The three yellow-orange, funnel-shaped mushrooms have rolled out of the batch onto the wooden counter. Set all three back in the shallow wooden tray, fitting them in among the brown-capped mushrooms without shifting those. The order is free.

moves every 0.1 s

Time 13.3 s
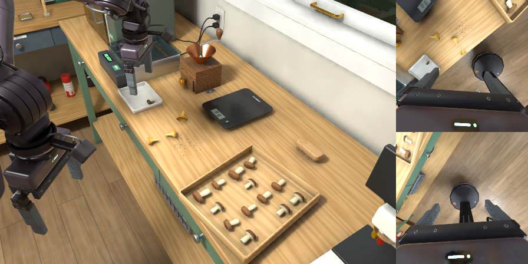C541 R439623341500600500476500403110e390557283 L458636457500600500477500403110e382561459

R498500499 L498499499
hold
L498499502500499499500
R499499499 L498499505500498498500
L497500509500497498500
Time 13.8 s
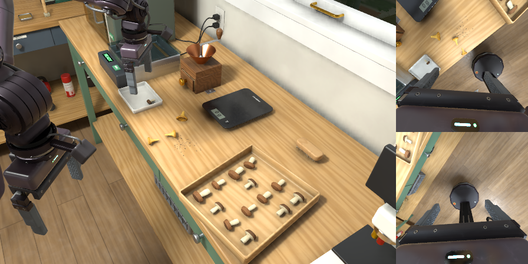C541 R439623341500600500476500403110e390557283 L458636458501600500478500402110e381561460

L495501512500496497500
L495502515500495496500
L494503517500494495500
L493505519500494495500e487514514
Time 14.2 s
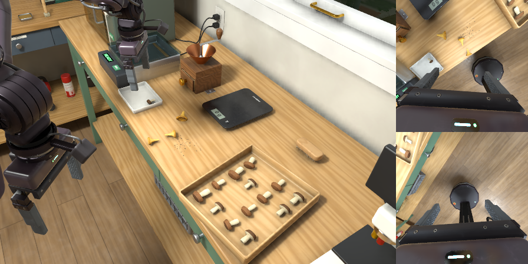C541 R439623341500600500476500403110e390557283 L457637465507600500486501401110e375565464

L493507520500493495500e487517515
L494509520500492494500e486519515
L494512519500493494500e485521516
L494515518499493494500e486524516
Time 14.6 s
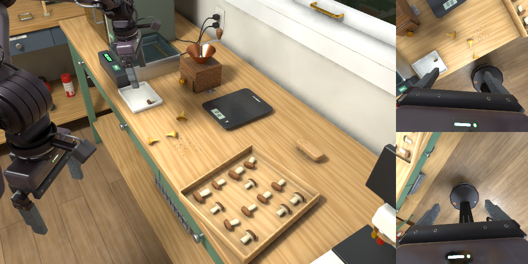C541 R439623341500600500476500403110e390557283 L454642474516599501497501400110e368574471

L495517515498493494500e487526515
L497519512498493494500e490529515
L500521508499493495500e493530515
L502522504499495495500e496532514
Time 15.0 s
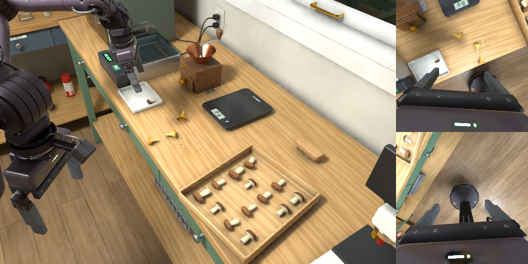C541 R439623341500600500476500403110e390557283 L453651480524597500507498400110e362586477

L505521501499496495500e497532513
L508520497499496495500e501533512
L510519494499497495500e504533511
L512517491500498494500e506530508
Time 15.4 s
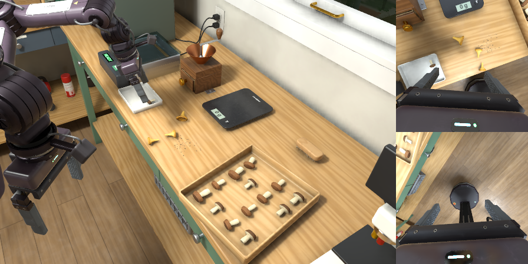C541 R439623341500600500476500403110e390557283 L457660480532595500513495401110e362601482

L514515488500499494500e507529507
L516512486500499495500e513527506
L517508485501500495500e513523505
L517505485502501495500e513520504
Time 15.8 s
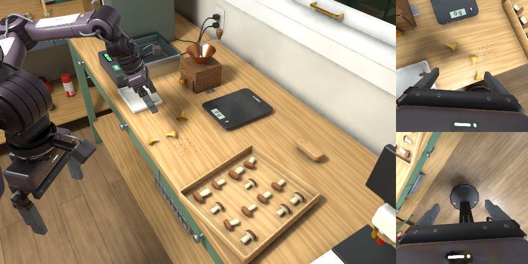C541 R439623341500600500476500403110e390557283 L465666474539592501514495401110e366613485

L517502485502501494500e515518502
L516500485502501495500e514515503
Re500501503 L514498486502501495500e513512501
L513497488502500495500e511510500
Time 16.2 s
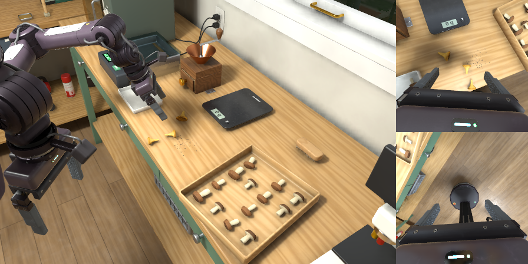C541 R439623341500600500476500403110e389557283 L473667468546589503512497401110e372620486

L512496489502501495500e510507500
L509496490502501496500e511506499
L507496492502500497500e509505500
L505496494501500498500e507502500
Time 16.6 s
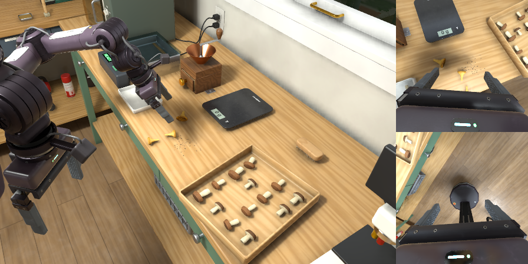C541 R439623341500600500476500403110e390556283 L478666464552585505511500401110e376622486

L502498496e503502501
L501498498500500499500e502501500
hold
hold
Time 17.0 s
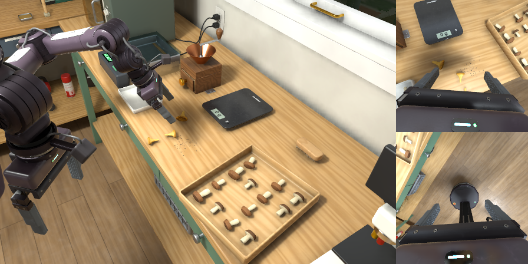C541 R439623341500600500476500403110e390556283 L479665463553585505511500401110e377623486

hold
hold
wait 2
L497498499
L497497498
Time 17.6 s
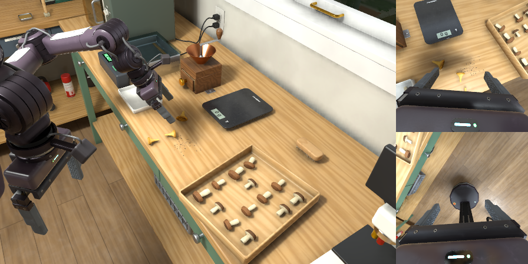C541 R439623341500600500476500403110e390556283 L478665463552585506511500401110e376623486

hold
L499499499
hold
L499500500500500500460
L500506500500500501460
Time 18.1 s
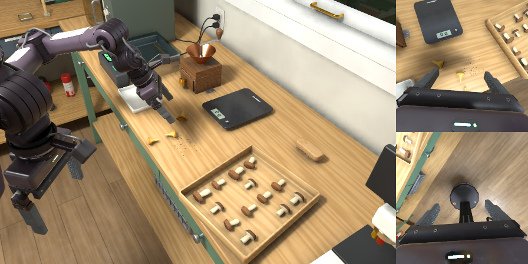C541 R439623341500600500476500403110e390556283 L479666463552585505511500401110e376623486

L502515500500498504460e509491501
L502524501500496506500
L501529500499496507500
L500524500499497506460
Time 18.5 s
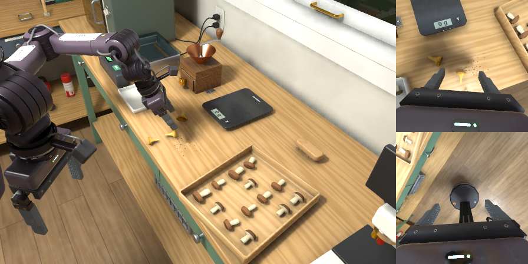C541 R439623341500600500476500403110e390557283 L480677464544590507516500401074e381620486

L499516500500498504467
L498508499
hold
hold
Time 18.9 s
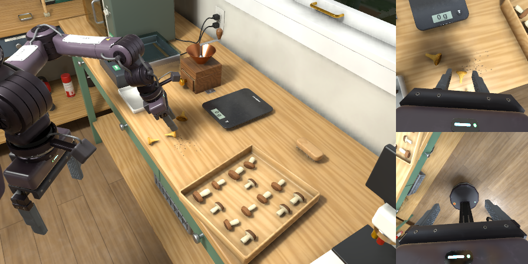C541 R439623341500600500476500403110e390557283 L480680464542591507517500401048e383619486

hold
L499507500
L499516499
L499520499
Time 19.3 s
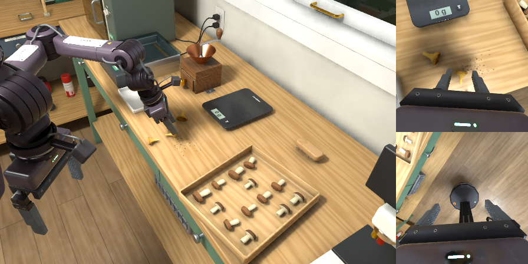C541 R439623341500600500476500403110e390557283 L480685464541591507517500401048e383619486

L499520499
L498516499
L498510499
hold
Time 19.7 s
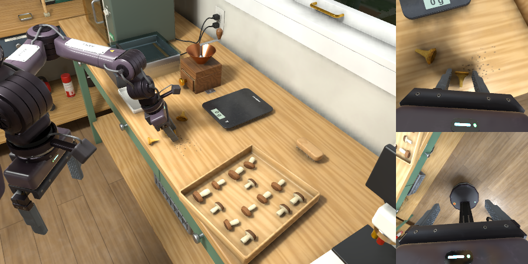C541 R439623341500600500476500403110e390557283 L480692464541591507517500401048e383619486

L499500500
hold
L499499499500500500478
L499499499
hold
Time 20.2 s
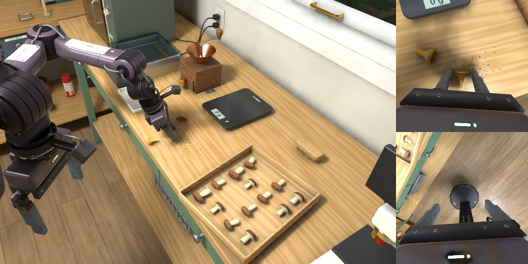C541 R439623341500600500476500403110e390557283 L480692464541591507517500401045e383619486

hold
hold
hold
hold
hold
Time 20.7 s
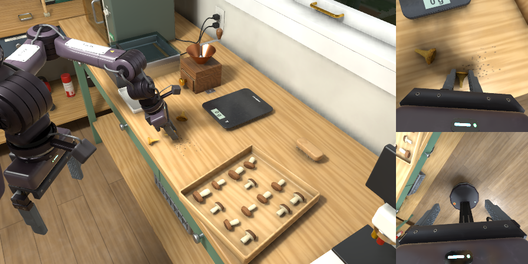C541 R439623341500600500476500403110e390557283 L480692464541591507517500401029e383619486

L499491499500500500496
L500481499
L504471496
L511465491500501500500
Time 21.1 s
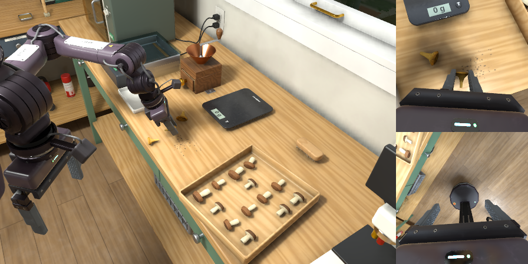C541 R439623341500600500476500403110e390557283 L481685463542591507517500401029e384619486

L524470482500503500500
L535480474500504500500
L541489471500504500500
L543496470500505500500
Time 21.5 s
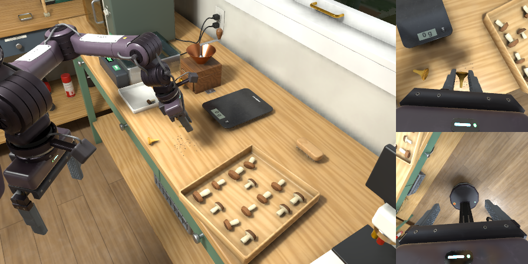C541 R439623341500600500476500403110e390557283 L495675454541591504512500401029e401618482

L542498470501505499500e545495479
L541498470501505499500e542493476
L542497470500505499500
L542498470500504499500
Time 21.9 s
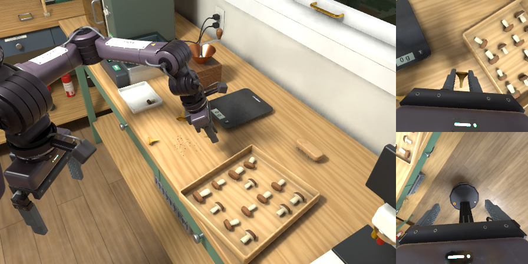C541 R439623341500600500476500403110e390557283 L515675441542591502504500400029e421615472

L542499469500505499500
L542499469500505499500
L542499470500505499500
L540499472500504499500
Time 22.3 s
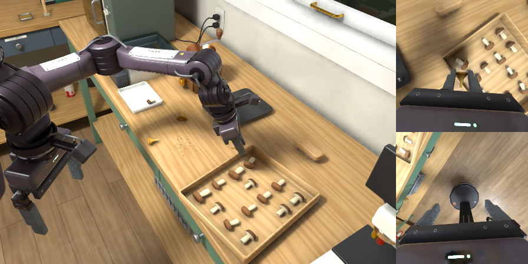C541 R439623341500600500476500403110e389556283 L535675428542591498496500400029e437614456

L534501475500503499500e528494453
L528504479e522497455
L518505487500501499500
L508509494
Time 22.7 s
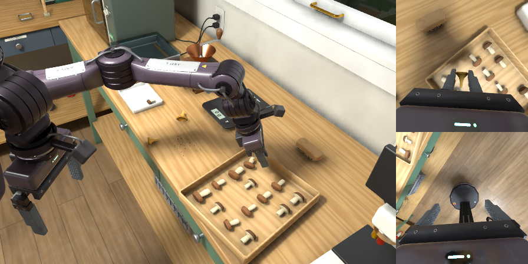C541 R439623341500600500476500403110e389556283 L548677419542591497493500400029e447613439

L502505498
hold
hold
hold
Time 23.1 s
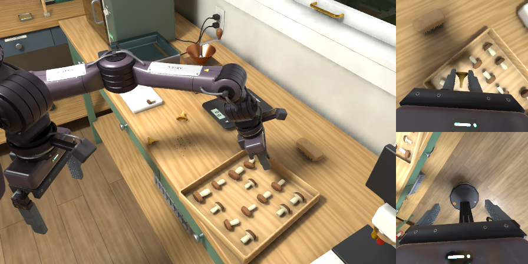C541 R439623341500600500476500403110e389556283 L550679418542591496493499400029e447614437

L498499499
hold
L498503500
L497508499
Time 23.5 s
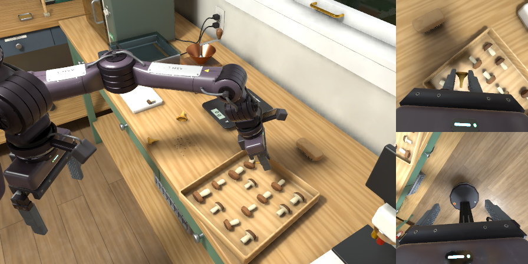C541 R439623341500600500476500403110e389556283 L550680418542591497493500400029e448614437

L497513499
L498516499
L498515499501501500500
L498513499
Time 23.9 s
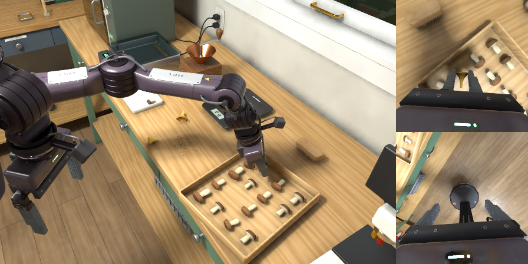C541 R439623341500600500476500403110e389556283 L550687418542591497492500400029e448617437

L498509499
L497506500
L497503500500500500510
L498501500
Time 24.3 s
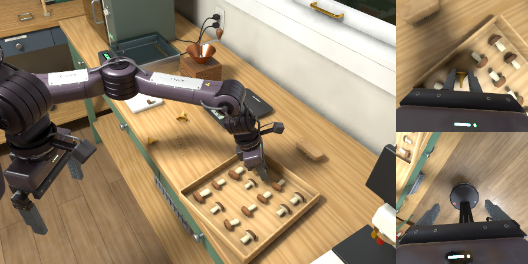C541 R439623341500600500476500403110e389556283 L549690418542591497492500400029e448619437

hold
hold
hold
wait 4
L497499499
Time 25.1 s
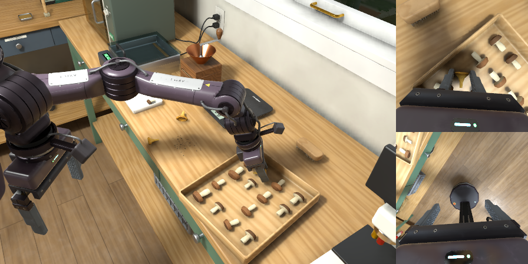C541 R439623341500600500476500403110e389556283 L550690418542591497492500400039e448619436

hold
hold
hold
L497489499
L496479500500499499500
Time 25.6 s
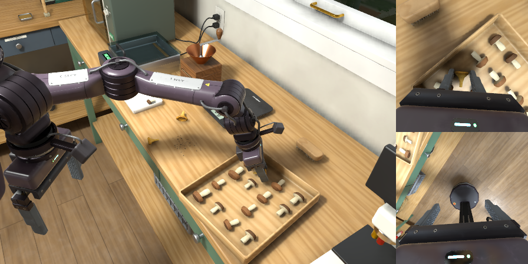C541 R439623341500600500476500403110e389556283 L549689418542591497492500400039e448618437

L490469503
L480465507500499500508
L467471513500497500500
L456484518500495500500e476495542
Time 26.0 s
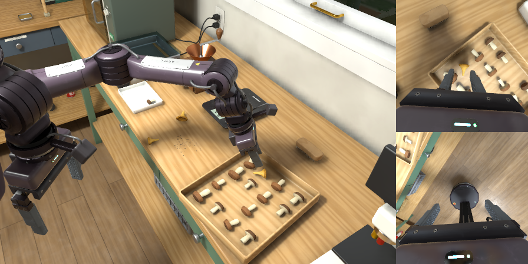C541 R439623341500600500476500403110e389556283 L541676421543590498495500400044e442614449

L452493520500495501500
L450498520499495501500
L451500520500494501500
L450501520500494501500
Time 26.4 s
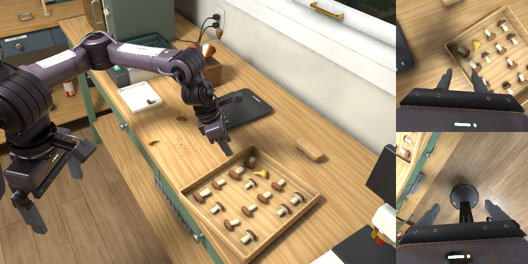C541 R439623341500600500476500403110e389557283 L520674431543590502504500400047e427615467

L450500519500494500500
L450500520500494500500
L451500520500495501500
L450501521500495501500
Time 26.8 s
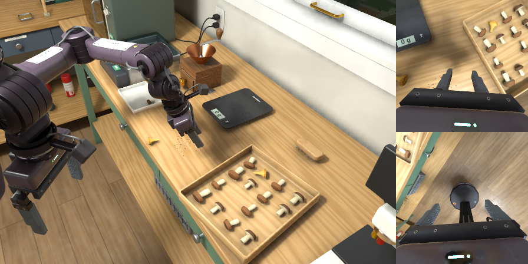C541 R439623341500600500476500403110e389557283 L498674439543590506512500401047e410617478

L450500521500494501500
L450500520500494501500
L451501520499494501500
L452503519499495501500
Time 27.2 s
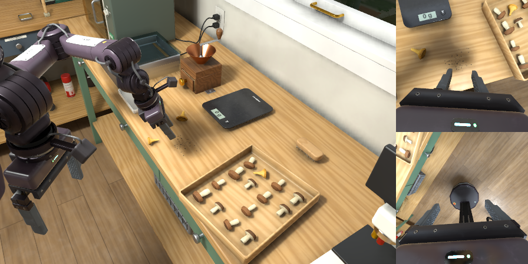C541 R439623341500600500476500403110e389557283 L476674448542590509521500402047e389618485

L457506517500496501500
L465508514500497500500e460492501
L477510509e471487499
L488511504e486487498
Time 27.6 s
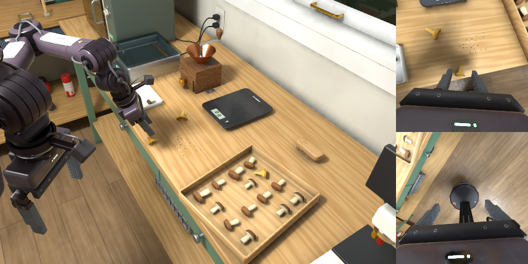C541 R439623341500600500476500403110e390556283 L461678455541590511526500403047e371616486

L495507501e495493499
hold
L499499499500500500500
hold
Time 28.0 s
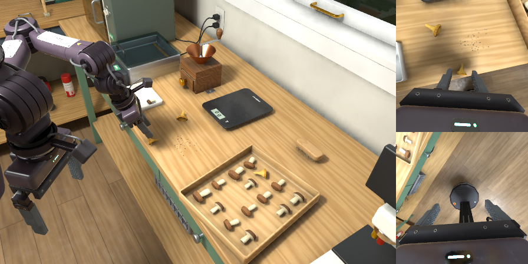C541 R439623341500600500476500403110e390557284 L460680455541591511526500403047e369614485

L498500499
L499507499500501500500
L499516500
L499520500500501500500
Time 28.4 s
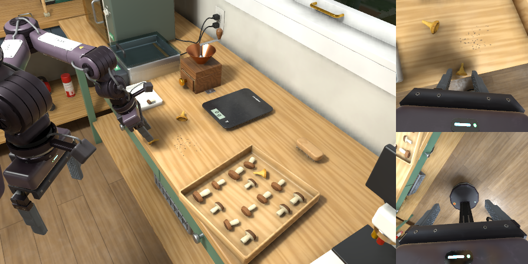C541 R439623341500600500476500403110e390557283 L460685455541591510525500403047e369613485

L499520500
L499515499
L499509499
L499504499
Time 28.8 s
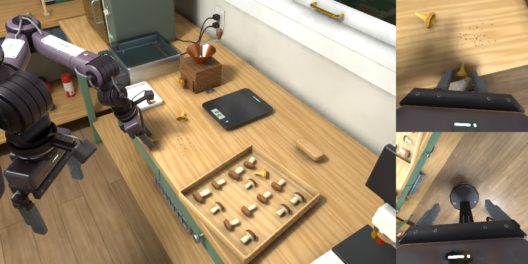C541 R439623341500600500476500403110e390557283 L460692455541591510524500403047e370613485

hold
hold
L499499499500500500478
hold
L499500499
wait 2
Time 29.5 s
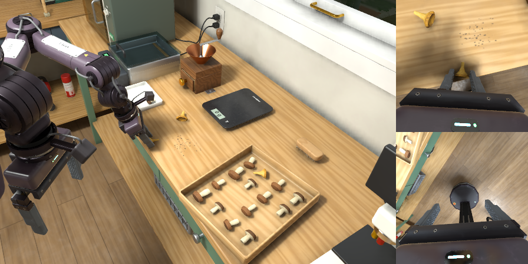C541 R439623341500600500476500403110e390557283 L460692455541591510524500403033e370613485

hold
hold
hold
hold
L499499499500500500496
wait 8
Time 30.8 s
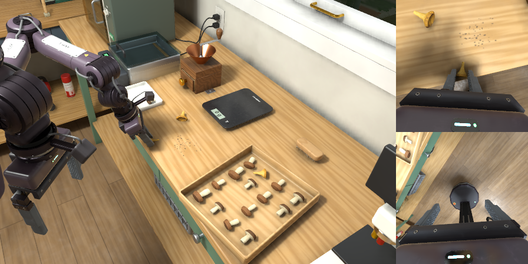C541 R439623341500600500476500403110e390557283 L461692455541591510524500403028e370613485

L500499500
hold
L499499499
hold
L498498499
L498490500
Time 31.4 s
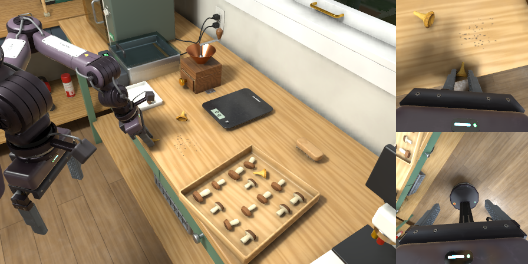C541 R439623341500600500476500403110e390557283 L461692455541591510524500403028e370613485

L500480499501501499500
L505470493501502500500
L512464487500503500500
L523471477500506500500
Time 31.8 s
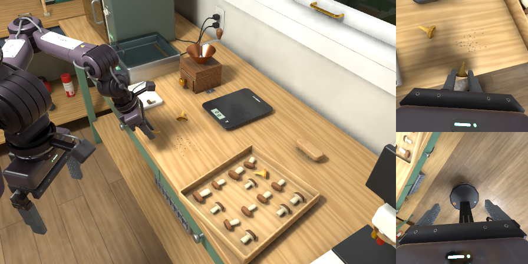C541 R439623341500600500476500403110e390557283 L463680452542590509521500402028e373614486

L533482467500510500500
L539491462500512500500
L539497461500512500500
L539498460500512499500
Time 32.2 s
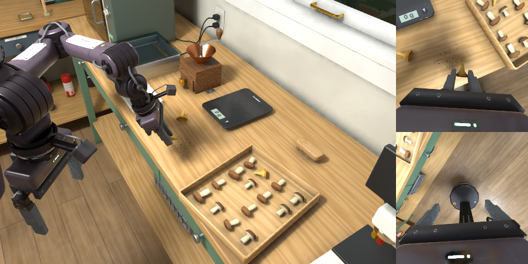C541 R439623341500600500476500403110e390557284 L480675437542591502504500400028e397617483

L538498460500513499500
L537498461500513499500
L538499461500513499500
L538499461500513499500e542504471
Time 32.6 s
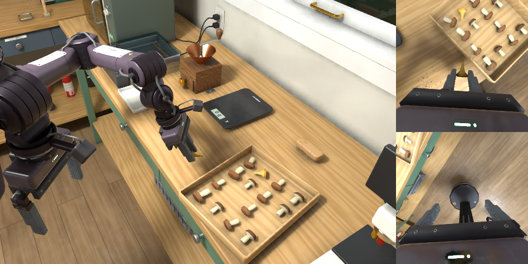C541 R439623341500600500476500403110e389557283 L498675420542591493484500401028e417621474

L538499461500512500500e539498470
L538498462500512499500e537497466
L538498462500513499500e534500464
L537498461500513499500e533498460
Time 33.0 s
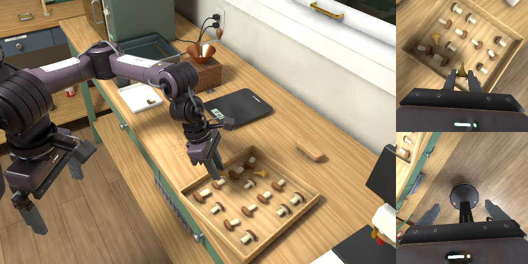C541 R439623341500600500476500403110e390556283 L517675403539591485465500406028e434621460

L537498461500513499500
L537498462500512499500
L537500463500511499500
L533502468500508499500
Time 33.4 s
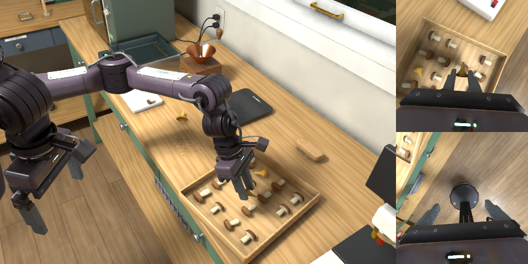C541 R439623341500600500476500403110e389556283 L534676386536591478448500415028e447619439

L526504474500505499500
L517506483
L508507492500501499500
L502505498
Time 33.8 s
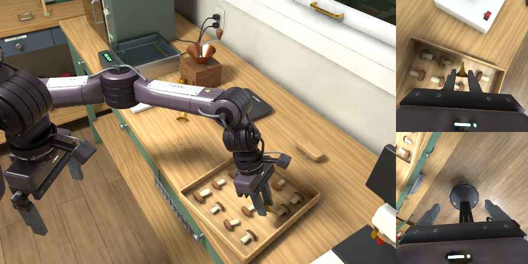C541 R439623341500600500476500403110e389556284 L543679378535591476443500418028e451618425

L499501500
hold
hold
hold
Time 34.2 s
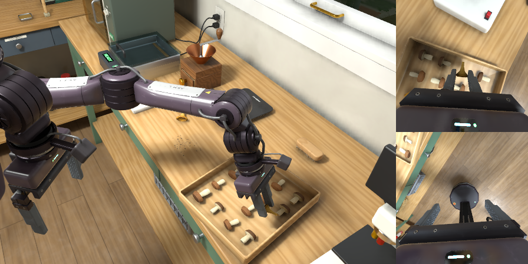C541 R439623341500600500476500403110e389556284 L543679378535591476443500418028e451618424

hold
hold
L497499500
hold
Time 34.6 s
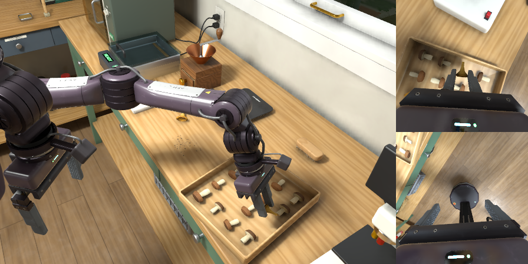C541 R439623341500600500476500403110e389556283 L543679378535591476443500418028e451618424

L497499499
hold
hold
L498508500
L498517500
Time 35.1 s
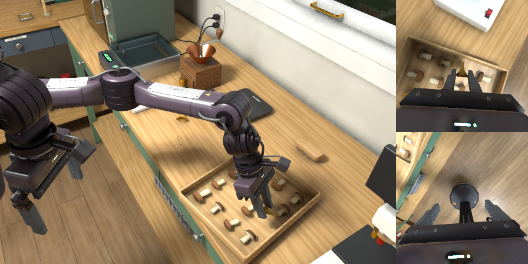C541 R439623341500600500476500403110e390556283 L543682378535591476443500418028e451619424

L498520500
L497518500
L497513500
L497509500500500500510
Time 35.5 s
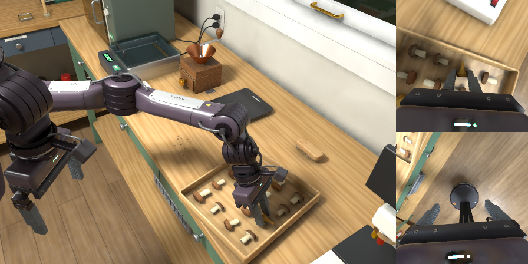C541 R439623341500600500476500403110e390556283 L543689378535591476443500418028e451623425

L498504500
L498501499
hold
hold
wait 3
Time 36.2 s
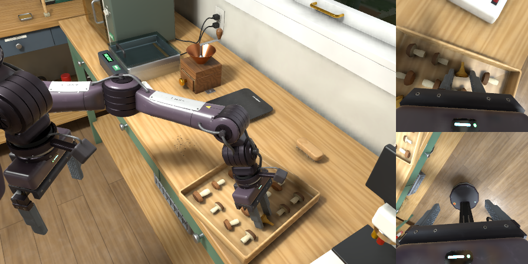C541 R439623341500600500476500403110e389556283 L543690378535591476443500418038e451623425

R498497499 L498497500
R498491499e502493501 L498490500e501489494
R498483499e502484501 L498481499e501481495
R498477500e501479502 L498475499e501478495
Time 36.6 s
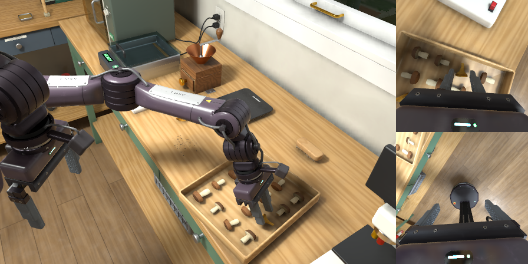C541 R439617341500600500476500403110e389553284 L543685378535591476443500418038e451619425

R498474499e500478504 L497474500e501478494
R498477499e501480502 L498476500e501478494
R498480500e502481501 L498479499e501480494
R499483499e503482500 L498482499e501482494
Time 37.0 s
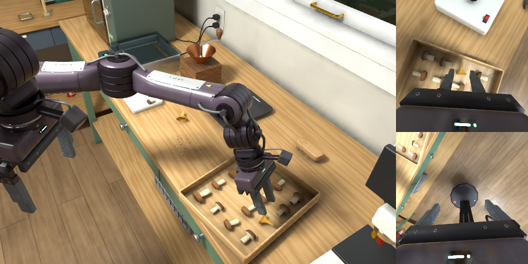C541 R439607341500600500476500403110e389543284 L543675378535591476443500418038e451609425

R499488499e505485498 L498488499e501485494
hold
L497499500
L497499500
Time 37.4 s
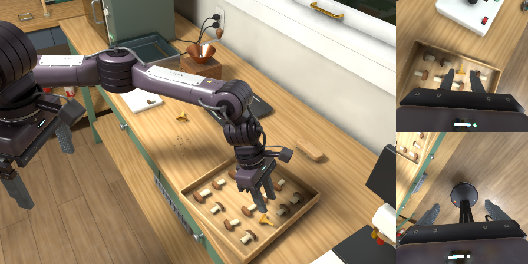C541 R439606341500600500476500403110e390539283 L543673378535591476443500418038e451605425

hold
hold
L493498508501500500517
L489499517501501500500
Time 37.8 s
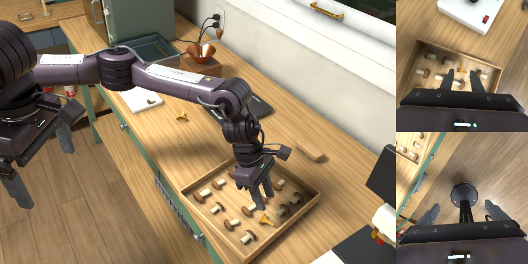C541 R439606341500600500476500403110e390539283 L542673381535591477443501418038e450605427

L483500529501504501500
L477501538502508503500
L474501543503512504500
L473500544504515504500
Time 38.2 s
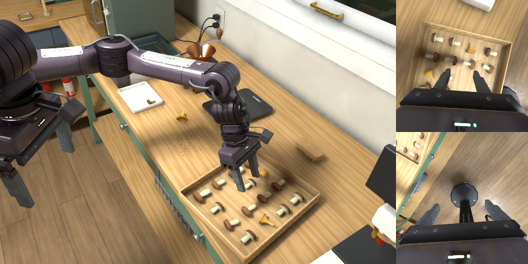C541 R439605341500600500476500403110e390539283 L532674398527593476432501427055e446606442

L473500545504515505500
L472501545505515505500e490490520
L472501545505516504500e489485520
L473500546505516504500e489485516
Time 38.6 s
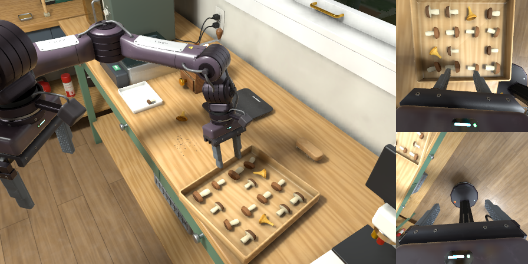C541 R439605341500600500476500403110e390539283 L520674418515596477416500445055e439602453

L473501547506516504500e490484515
L473501547506516503500e489484513
L474501547506515502500e488485513
L474501546506515502500e488488512
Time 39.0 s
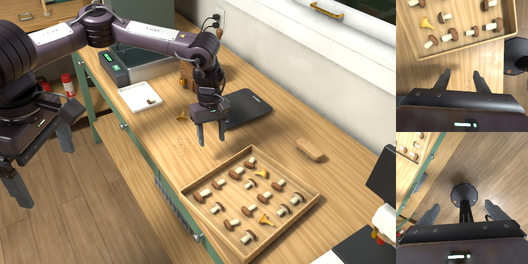C541 R439606341500600500476500403110e390539283 L509676440506598483406501467055e432595461

L474501546507515502500
L474502547507515502500
L474502547507516501500
L474502547507516501500
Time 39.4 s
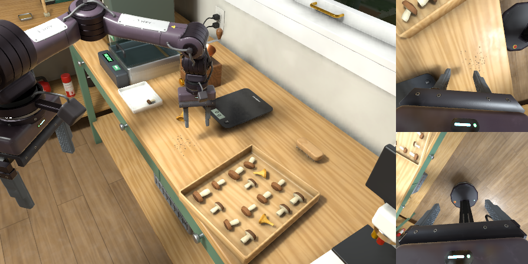C541 R439606341500600500476500403110e389539283 L497677461501600492400501491055e425593469

L474503546506515501500
L476503545506513500500
L479503539504510499500
L482504531503506500500
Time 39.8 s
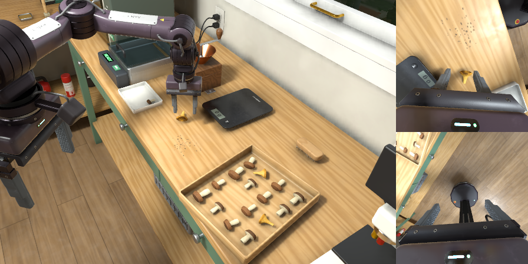C541 R439605341500600500476500403110e389539283 L487679479500600499400500509055e416595475

L487504522
L492503513501501500500
L496502505
hold
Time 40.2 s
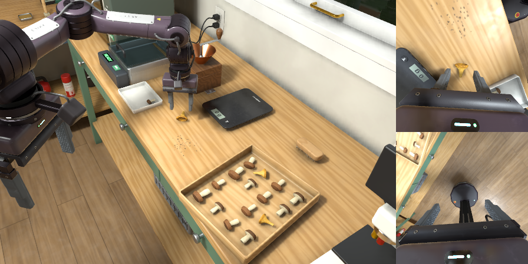C541 R439606341500600500476500403110e390539283 L485681485500600500401500511055e413597477

hold
hold
L499507500
L499517500
L499521500
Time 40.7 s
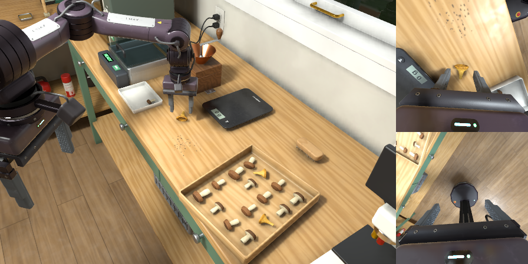C541 R439605341500600500476500403110e389539283 L485685485500600500401500511055e414597476

L500521499e508500495
L499516499
L498509499
L498504499
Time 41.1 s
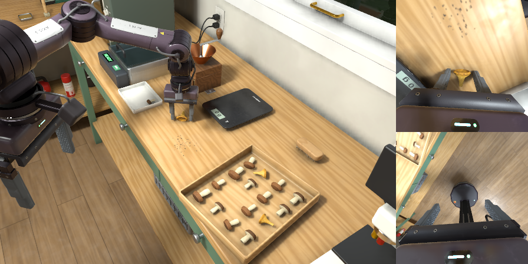C541 R439606341500600500476500403110e390539283 L485692485500600500401500511055e415598476

hold
hold
L498499499500501500477
hold
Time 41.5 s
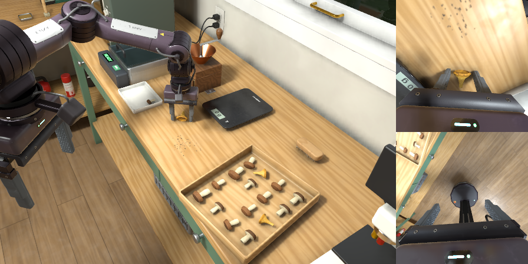C541 R439606341500600500476500403110e390539283 L485693485500600500401500512055e415598475

hold
L499499500
hold
L498499499
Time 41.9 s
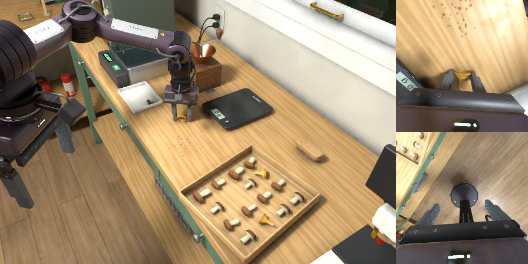C541 R439606341500600500476500403110e390539283 L485693485500600500401500512037e416598475

hold
hold
hold
hold
L499490499500500500496
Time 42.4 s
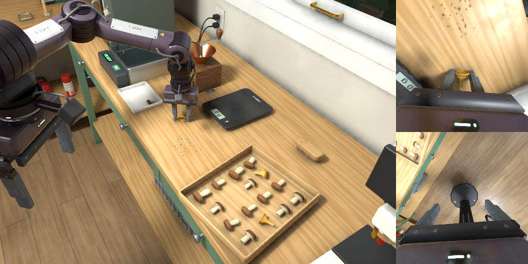C541 R439606341500600500476500403110e390539283 L485693485500600500401500512035e415598475

L499480498
L501469492500501500500
L503464484500503500500
L509470469500507500500
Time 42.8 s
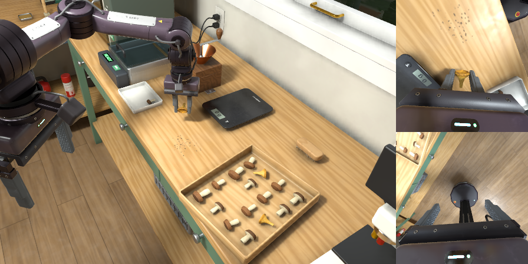C541 R439605341500600500476500403110e390539283 L487679480500600500401500515034e414596476

L514480456500510500500
L516490450500512500500
L517497449500513500500
L517499449500512500500e527491477
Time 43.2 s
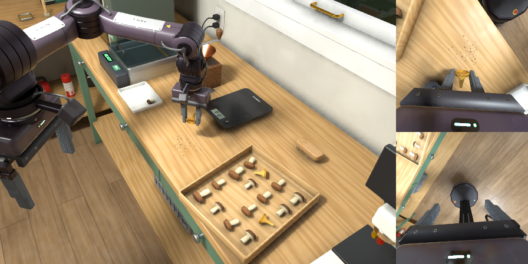C541 R439606341500600500476500403110e390539283 L495676458500600500406500533034e422593470

L516499449500512500500
L517498449500513500500
L516499449500513500500
L517499448499513499500
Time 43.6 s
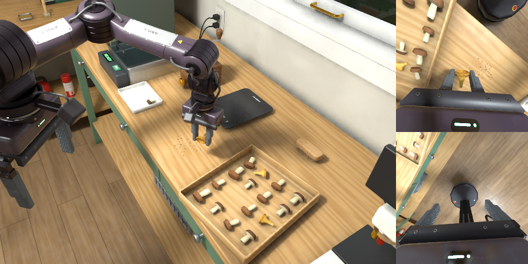C541 R439606341500600500476500403110e390539283 L504676435500600501414499551034e434590459

L517498449499512499500
L516499449500512500500
L517499449500513500500e523498455
L517499449500513500500e521500451
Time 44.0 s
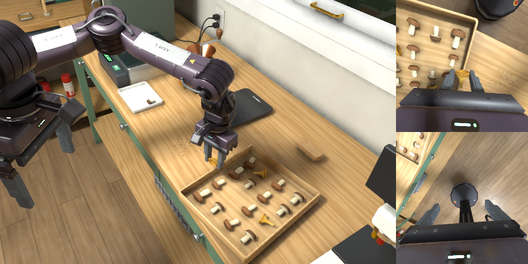C541 R439606341500600500476500403110e390539283 L512676413500600500426500567034e444589442

L516498450500512499500e518503450
L513502456500509499500e514506452
L511505466500505499500
L507507477
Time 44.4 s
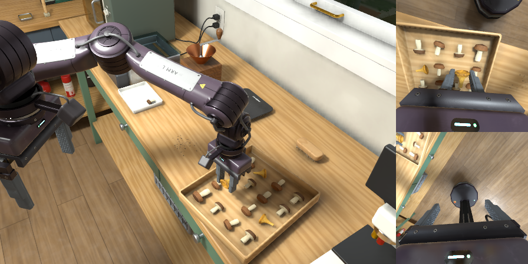C541 R439606341500600500476500403110e390539283 L519678395500600500434500575034e451591423

L502508488500501500500
L500505495
hold
hold
hold
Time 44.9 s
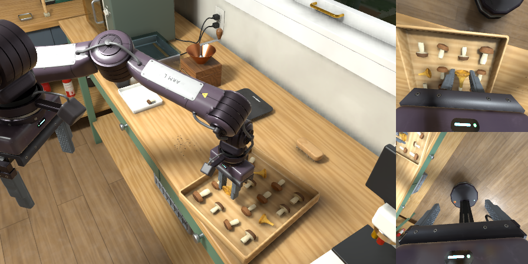C541 R439605341500600500476500403110e390539284 L520680393500600500435500576034e452593418

L496507500
L495516501
L496520501
L498519500
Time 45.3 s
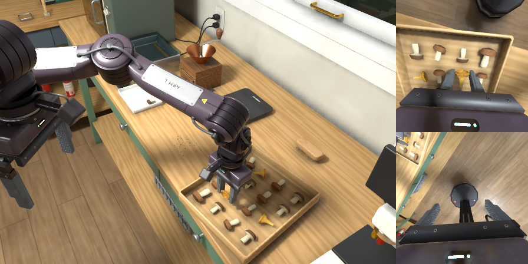C541 R439605341500600500476500403110e390539283 L519686394500600500435500576034e452596419

L498514499
L497509500500500499510
L497504500
hold
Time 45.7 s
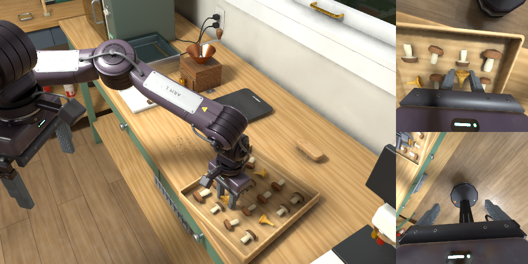C541 R439606341500600500476500403110e390539283 L519691394500600500435500576034e452599419

hold
L498499499
hold
hold
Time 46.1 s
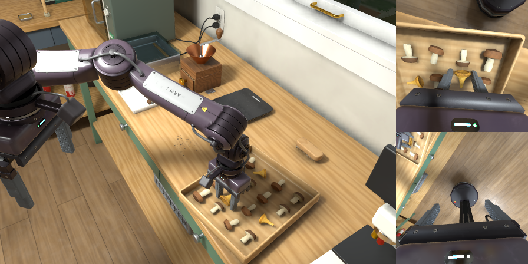C541 R439606341500600500476500403110e390539283 L519691393500600500435500576044e452599419

hold
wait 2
L498490500
L497480500
L494468500
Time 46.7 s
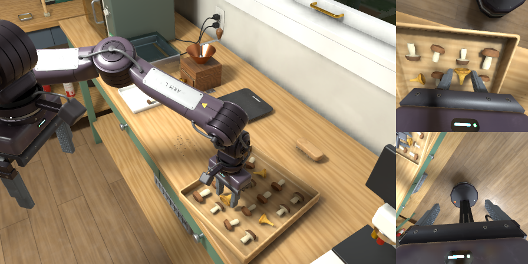C541 R439606341500600500476500403110e390539283 L519687394500600500435500576044e452596420

L490459500500500500535
L482455501e494471515
L474458503e489465521
L469465504e487469523
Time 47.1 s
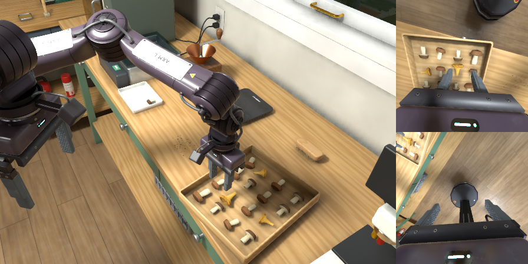C541 R439606341500600500476500403110e390539283 L513669394501600500435501576044e448583429

L469473504e488479521
L476481503e491485513
L483488501e494488505
L491494499e497493500
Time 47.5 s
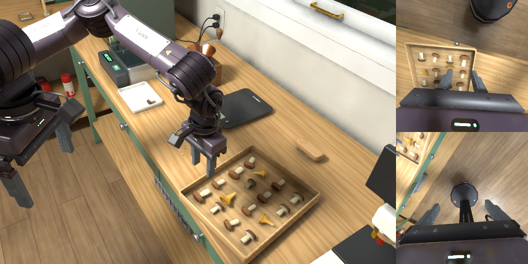C541 R439605341500600500476500403110e390539283 L502660396501600500435500576044e442575438

hold
hold
hold
L498499500
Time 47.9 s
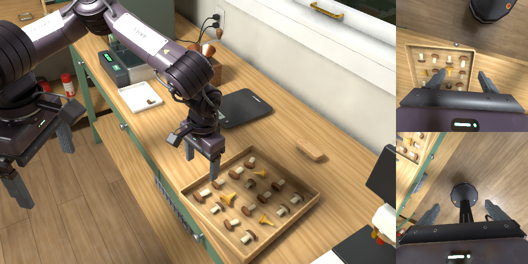C541 R439606341500600500476500403110e390539284 L502660395500600500435500576079e442574438

hold
hold
hold
hold
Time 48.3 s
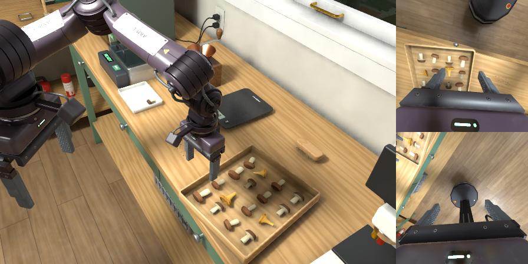C541 R439606341500600500476500403110e390539284 L502660396500600500435500576079e442574438

hold
hold
hold
hold
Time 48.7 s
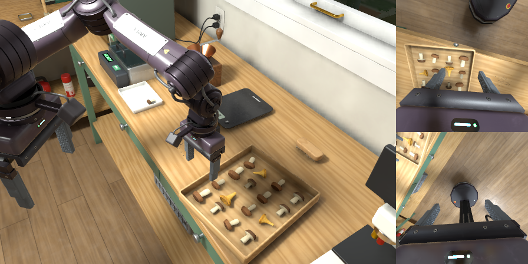C541 R439606341500600500476500403110e390539284 L502660396500600500435500576079e442574438

done
